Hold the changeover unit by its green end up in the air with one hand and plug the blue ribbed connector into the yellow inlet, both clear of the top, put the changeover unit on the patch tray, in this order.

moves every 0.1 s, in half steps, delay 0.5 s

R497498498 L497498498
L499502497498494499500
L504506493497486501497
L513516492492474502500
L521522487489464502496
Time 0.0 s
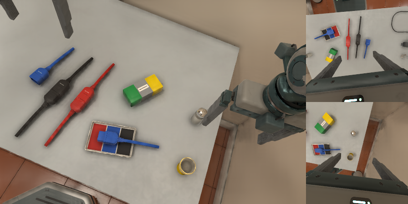C565 R565626286500600500595500470128e562539203 L447613343500600500405500530128e364558331

L528532483484452502500
L534536482481442499497
L539540478479434498500
L541540479478432497497
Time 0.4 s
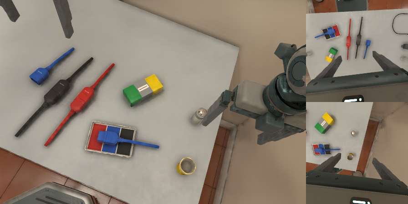C565 R565626286500600500595500470128e562539203 L448614343500600499403500525125e364558331

L542542477478432493500e509532508
L542542480480432491497
L544542481481430489500
L546540483480430487497
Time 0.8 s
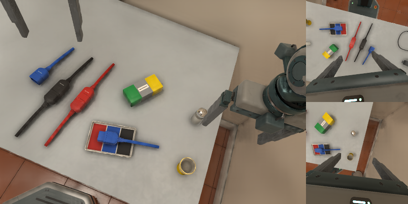C565 R565626286499600500595501470128e562539203 L454620340501599489400500494118e369561332

L547540484482430483500
L547540484485432483497
L548538486486432481500
L547538488487432479497e474518507
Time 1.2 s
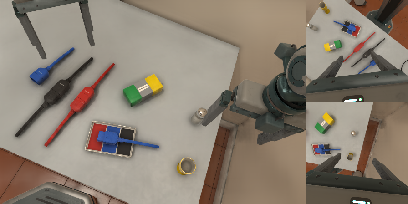C565 R565626286499600500595501470128e562539203 L462628337511597478411500454112e371567333

L547538491491430477500
L547540491494430477496
L546540493496434478500
L543538493497440479500e512472493
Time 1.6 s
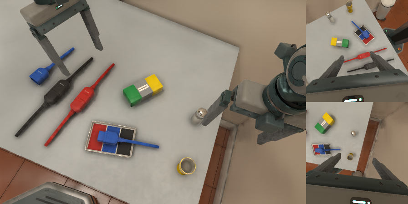C565 R565626286499600500595501470128e562539203 L471636334530593477439500421106e367572335

L538536494499444480497e524472492
L534538492501446481500e527506499
L533538494501448481500e525562510
L536546493502446482497e534602514
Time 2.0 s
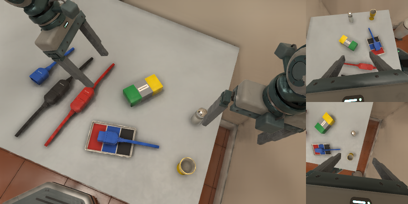C565 R565626286499600500595501470128e562539203 L480643333549587490478501402099e362574336

R497496501 L543556497506440480500e558622508
L547566495508442481500e576626498
Re500500507 L549572492507452483500e577616489
L539568492506466487500e565594486
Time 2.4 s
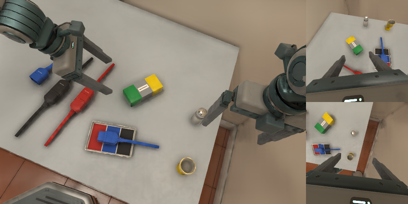C565 R565626286499600500595501470128e562539203 L487650332559581508513501401096e365570335

L526556493
L513538495
hold
L499506497
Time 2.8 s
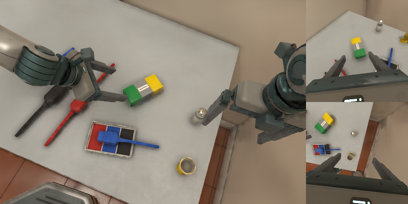C565 R565626286500600500595500470128e562539203 L495661331560574531545500411093e374589337

hold
hold
hold
hold
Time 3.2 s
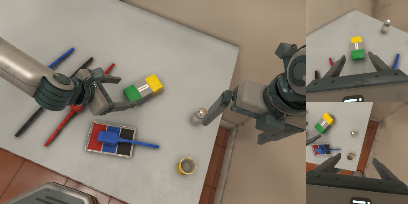C565 R565626286499600500595500470128e562539203 L500671330559571539555500416093e383602335

L497496498
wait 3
L505508503
L513518509
L523532516
L531540521
L533542522
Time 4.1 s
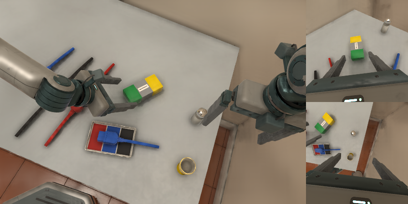C565 R565626286499600500595501470128e562539203 L500671330559571539555500416093e383603334

L531538518e531526487
L525530517e527518489
L519524511
L510512507
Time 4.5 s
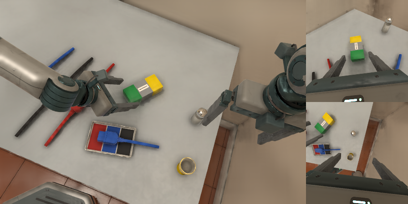C565 R565626286500600500595500470128e562539203 L502674331559571539555500416093e385605334

L503504502500500500460
L499498502500500500460
L498498499500500500460
L498498499500500500490
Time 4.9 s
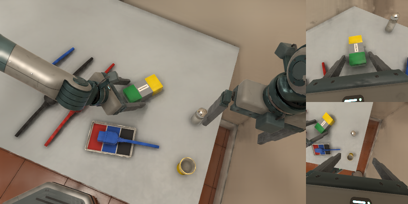C565 R565626286500600500595500470128e562539203 L508682335559571539555500416093e389610332

R496498499500498500497 L498494499500500500490
R486504500503490499500 L498480499500500500490
R474510502506480499493 L498460499
R456518504509466497500 L497428498e494454508
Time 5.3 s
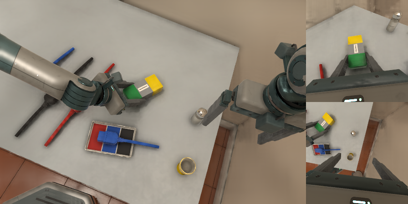C565 R565626286499600500595500470128e562539203 L510684336559571539555500416061e391611331

R441524506512452496491 L492406494501504498500e488436511
R424532509516438498500 L478386485501518498500e461414519
R413538511518430502491e521534495 L460382473501536498500e434404523
R408542511518426505500 L441402458501554498500e404408524
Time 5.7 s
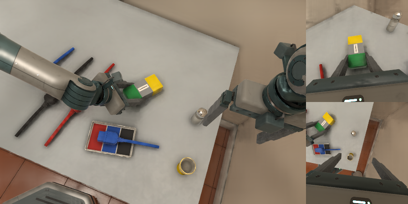C565 R564627286499600500596501472125e562539203 L510683336559571538555500416061e391611331

R406540511518426505491 L428430449500566500500e396414519
R404540510519426508500 L422462445500570500500e401420511
R407540509518428510491 L422478445498570499500e421408500
R420534508515438510500 L430484453498562499500e445410492
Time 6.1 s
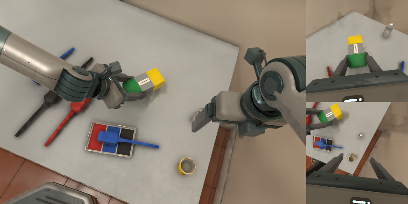C565 R555631288500600507600500499109e564542201 L508669336560571537552500414061e388600333

R432528505510448509500 L441486462498552499500e458442494
R440524503509454508500 L448490470501544498500e452506504
R437526504509454508491 L446492469501544498500e438574514
R425534505509446511500 L435494461499552497500e427622516
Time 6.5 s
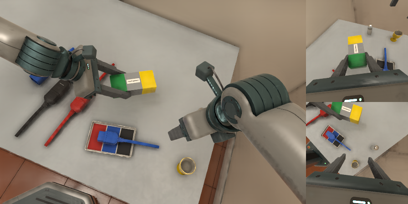C565 R539639290492598516590500543091e567548201 L497656327569571513517501402061e371584337

R410544504509438516492 L423492453498562499500e433626510
R398558504508432517500 L412490448497570498500e445604504
R394572503508434517497 L410490444497574498500
R402580502505446513500e483520604 L407490445497574498500
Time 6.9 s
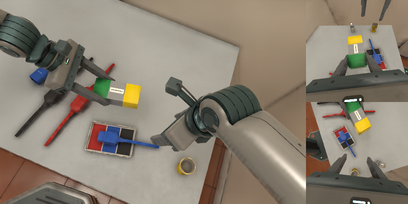C565 R526645291481596518570500572082e569554204 L486654320569571488483500401061e361573336

R420578501503464509500e477514598 L408490447498572499500
R442564500501482506500e480510576 L415490455498564499500
R464548500e488516550 L426494460498556499500
R482526498e494510527 L444494469498542499500
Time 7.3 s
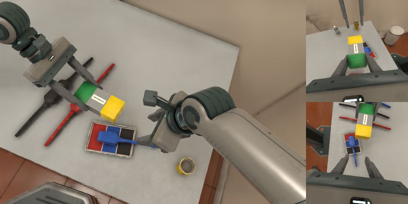C565 R512653293467593514539500592065e570559213 L474653313560572465450500413061e349592338

L461496479500530500500
L477496487
hold
L495498497498502499500
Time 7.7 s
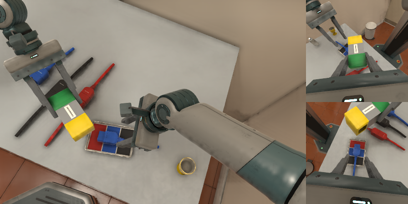C565 R497666293459591506514500599062e567562229 L458651304541571443418500443061e346599338

hold
hold
hold
hold
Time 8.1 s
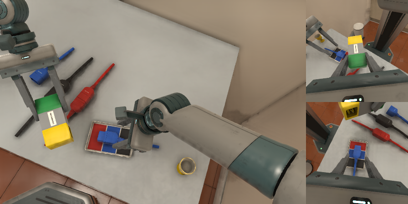C565 R495670293458591506514500599062e566563232 L451651300528571435408500461061e347600338

R497498498
R497496498 L498498496
hold
hold
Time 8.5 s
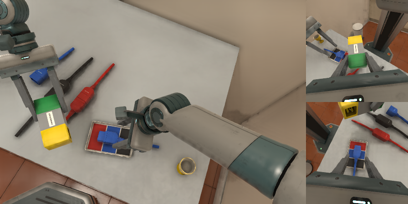C565 R495670293458591506514500599062e566563232 L450651300527571435408500461061e347600338

R497498498 L498498499
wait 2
R492508497
R484524499
R474542499
R468554500
R468556500
R474548499
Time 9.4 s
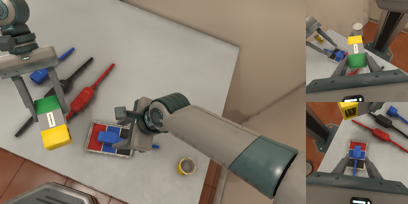C565 R495670293458591506514500599062e566563232 L451651300527571435408500462061e347600338

R483532500
R491514499502500501460
R496502499502500501460
R497498498500500500460
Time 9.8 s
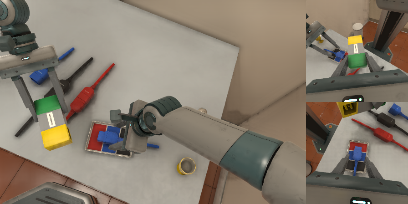C565 R491676293458591506514500599062e564564238 L451651300527571435408500462061e347600338

R497498498500500500490
R498498499500500500490
R498486499500500500490
R499468497
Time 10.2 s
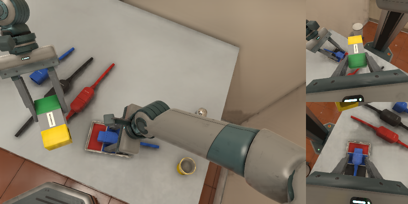C565 R488683294458591506514500599050e562567244 L451651300527571435408500462061e347600338

R498438499501498498500
R498408499
R499384502500488500500
R498368506500472500500
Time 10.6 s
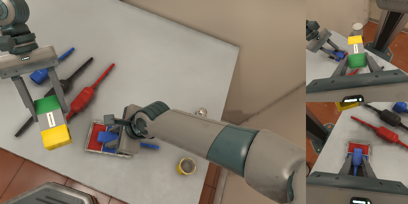C565 R488683294458590506514500599037e562567244 L451651300527571435408500461061e347600338

R497384512500452500500
R494416515500436500500
R477452509499434502500
R453472498499442502500
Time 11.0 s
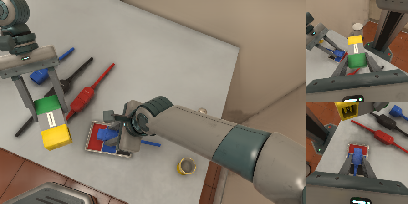C565 R488674294458591506513499599037e563562239 L451651300527571435408500462061e347600338

R440484486500462500500
R441490480500480500500
R456494483
hold
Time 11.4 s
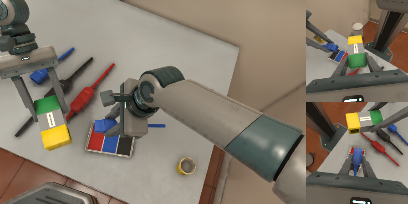C565 R488654295458591496489499599037e562558236 L451651299527571435408500461061e347600338

hold
hold
hold
R498498496
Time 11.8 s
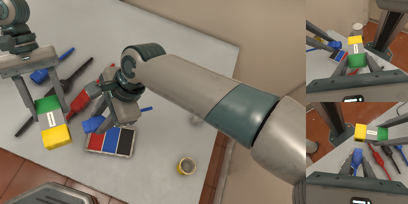C565 R480651294461591484462500593037e557556245 L451651300527571435408500462061e347600338

R492498494501500498500
R484498492504500498500
R478498490
R476498489502500497500
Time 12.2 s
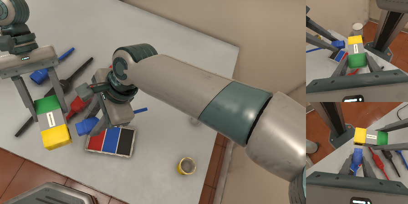C565 R477651293460590484461500592037e556556246 L451651300527571435408500461061e347600338

R481498489
R484498492
R486498493
R486496493
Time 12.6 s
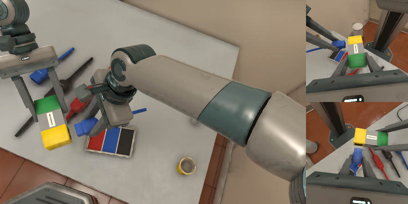C565 R476651293461591484461499592037e556555247 L451651300527571435408500462061e347600338

R481496492499500502500 L503496499498498499500
R480498491 L504496501498494499500
R484498492
R487498494 L506496502
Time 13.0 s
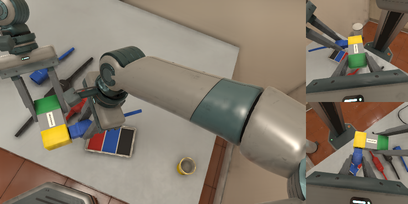C565 R473651291462591485461499592037e554553248 L450651300527571435408500462061e347600338

hold
hold
hold
R489498495501500503500 L507496504499492497500
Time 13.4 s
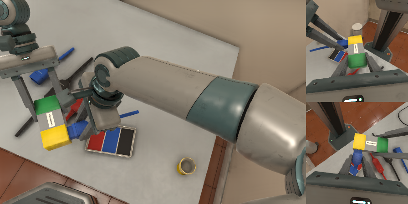C565 R471651290462591485461499592037e553553249 L450651299526571434407500462061e347600338

R486498493 L509496504501488496500
R481498492499500504500 L513496506501484496500
R478498490 L518494510501478496500
R475498490 L521494512501474496500
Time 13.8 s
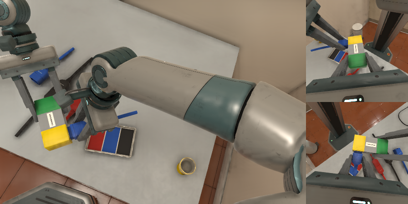C565 R470651290462591485461499592037e553552250 L451651300527571435408500462061e348600338

R475496488500500507500 L524494511501472496500
R472496488 L525494510501472496490
R472498488 L523494508501474496490
R473498489498502506500 L523496508502476494490
R473498489
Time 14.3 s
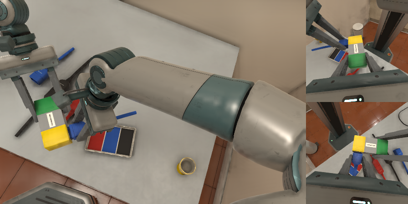C565 R469651290463591485461500592037e552552250 L451651300528571435408500460061e347600338

R475498490
R478498493 L522496507501482496500
R486498495500498507500 L515494503501494496500
R494498498501498506500 L506496499499504497500
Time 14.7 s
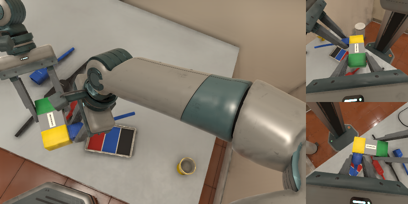C565 R468651289463592485462499592037e552552250 L451651300531571437410499456064e345600338

R498500499501496503500 L497496493499510497500
R502500501502496501500 L490496491498512499500
L488498492
R502498501 L492498494498506499490
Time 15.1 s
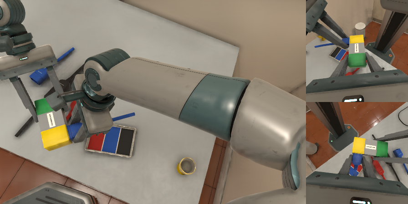C565 R468651289463592485463500593037e551551250 L451651300531571437410500456064e345600338

L492498494500504500490
L493498496499504502490
hold
L493498496
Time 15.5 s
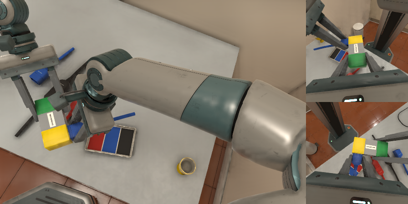C565 R468651289462591485461499592037e552552250 L451651300528571435408500461061e347601338

hold
hold
R500496500 L495498497500502500500
R500498500501502498520 L498498496500500500500
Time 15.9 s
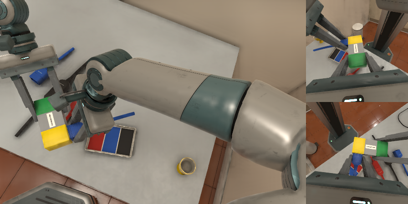C565 R468651289462591485461499592037e552552250 L450651300528571435408500461061e347601338

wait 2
R499498497500500500500
R499496497
R504482501 L498496499
R512462503
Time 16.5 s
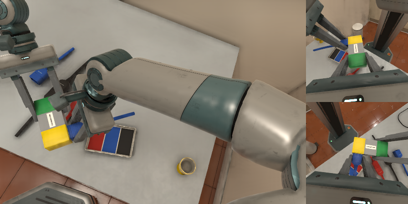C565 R468651289462591485461499592049e552552250 L450651300527571435408500461061e347601338

R528436509
R543416515 L499496497498498499500
R565406525 L508496496499490497500
R584406530 L521498495499480497500
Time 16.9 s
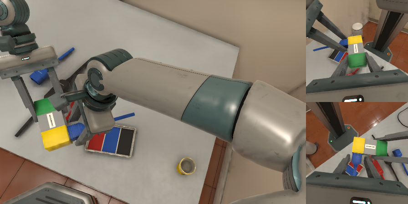C565 R468651289462591485462499592057e552552250 L450651300527571435408500461061e347601338

R590418532 L536500493499466497500e484494499
R585432531 L548502489498454496500e484486499
R568454524 L561504488499440497500e488476499
R546468517 L566506489499434497500
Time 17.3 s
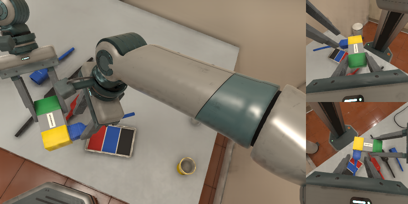C565 R474639292462591486462499592057e554549245 L451651300528571435408500461061e347601338

R525482510 L562506491501436496500
L554508491499444494500e522434500
L547512491501452496500e539428500
L543516490499456497500e546456500
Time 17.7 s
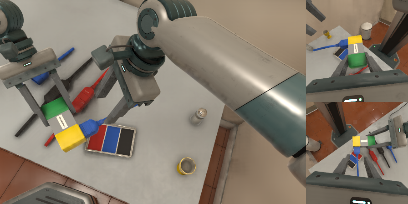C565 R489625297461591486462498592057e558548236 L458652298542571443419501441061e345599337

L539520488499460497500e539510502
L539528488499460497500e533570505
L543544490499460497500
L544558491501462496500
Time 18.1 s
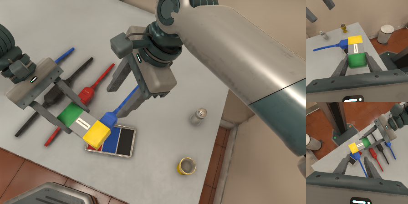C565 R494622299462591485462499592057e559548234 L469655297561570464447502415061e345591338

L536568493501472496500
L526568493e527594489
L515558496e517564490
L508544496501498498500e510542492
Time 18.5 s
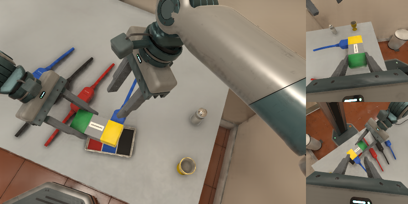C565 R494623299462591485462499592057e559548235 L476660296568571481471503404061e352589338

L501522498
hold
hold
hold
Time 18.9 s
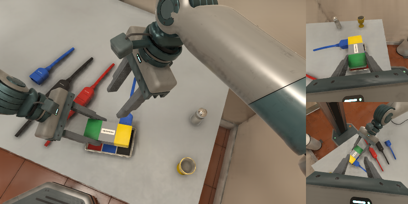C565 R494623299462591485462499592057e559548235 L483672295571570492486503401061e359609337

hold
hold
hold
L498494499
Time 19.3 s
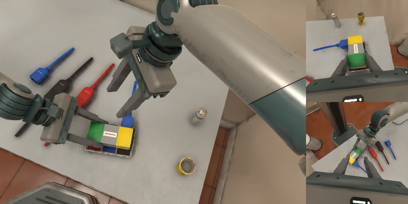C565 R494623299462591485462499592057e559548235 L483677295571570492486503401061e360615336

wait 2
L498496499502500497500
hold
L497496498
hold
L497504498
L498514499
L498524499
L498524499
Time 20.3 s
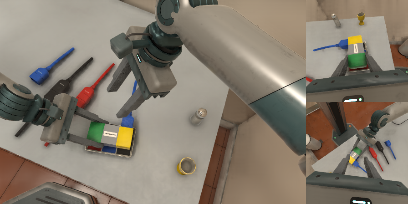C565 R494623299462591485462499592057e559548235 L483676295571570493486504401061e360615336

L497518498
hold
hold
hold
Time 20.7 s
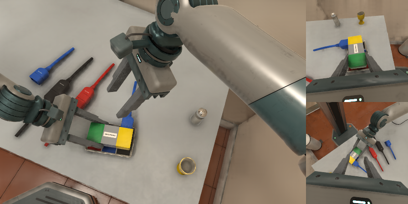C565 R494623299462591485462499592057e559548235 L483678295571570493486504401061e360616336

L498498499500500500510
L498498499500500500509
hold
hold
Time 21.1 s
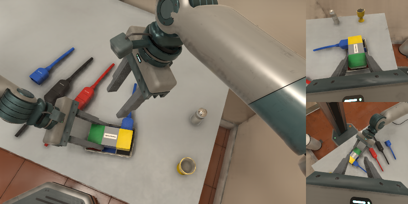C565 R494623299462591485462499592057e559548235 L483682295571570493486504401061e360620335

L493496500
L483484500
L469466503500500500503e474462509
L454440503
L447416503500500500508
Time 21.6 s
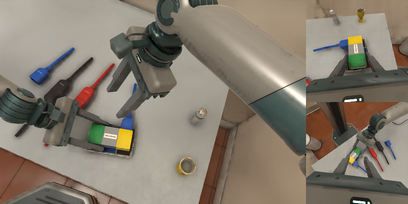C565 R494623299462591485462499592057e559548235 L483682295571570493486504401070e360620335

L450390502e453404512
L460376502500502500506e463390509
Re497502508 L468378500e471386504
L477394499500500500503e473402501
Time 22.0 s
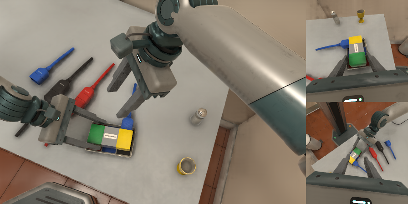C565 R494623299462591485462499592057e559548235 L480678295571570493487504401073e358618336

L482420498500500500500e479426498
L487446498e488452497
L491470499
hold
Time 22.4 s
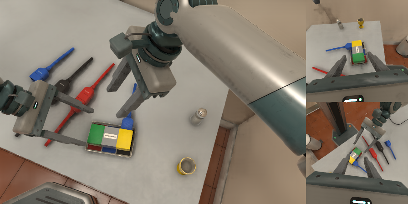C565 R494623299462591485462499592057e559548235 L472659296572570493486504401087e350603338

hold
hold
hold
hold
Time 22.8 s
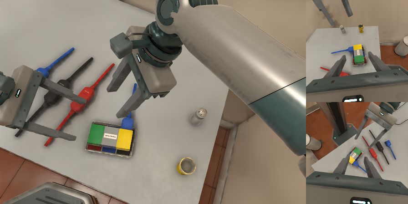C565 R494623299462591485462499592057e559548235 L469646296571570493486504401090e346588338

hold
hold
hold
hold
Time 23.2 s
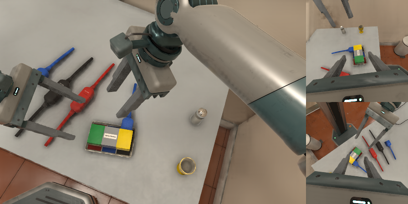C565 R494623299462591485462499592057e559548235 L469645296571570493486504401090e345587337

hold
hold
hold
hold
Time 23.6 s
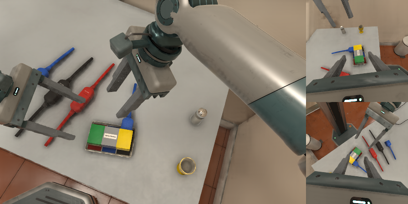C565 R494623299462591485462499592057e559548235 L469645296571570493486504401090e345587337

done
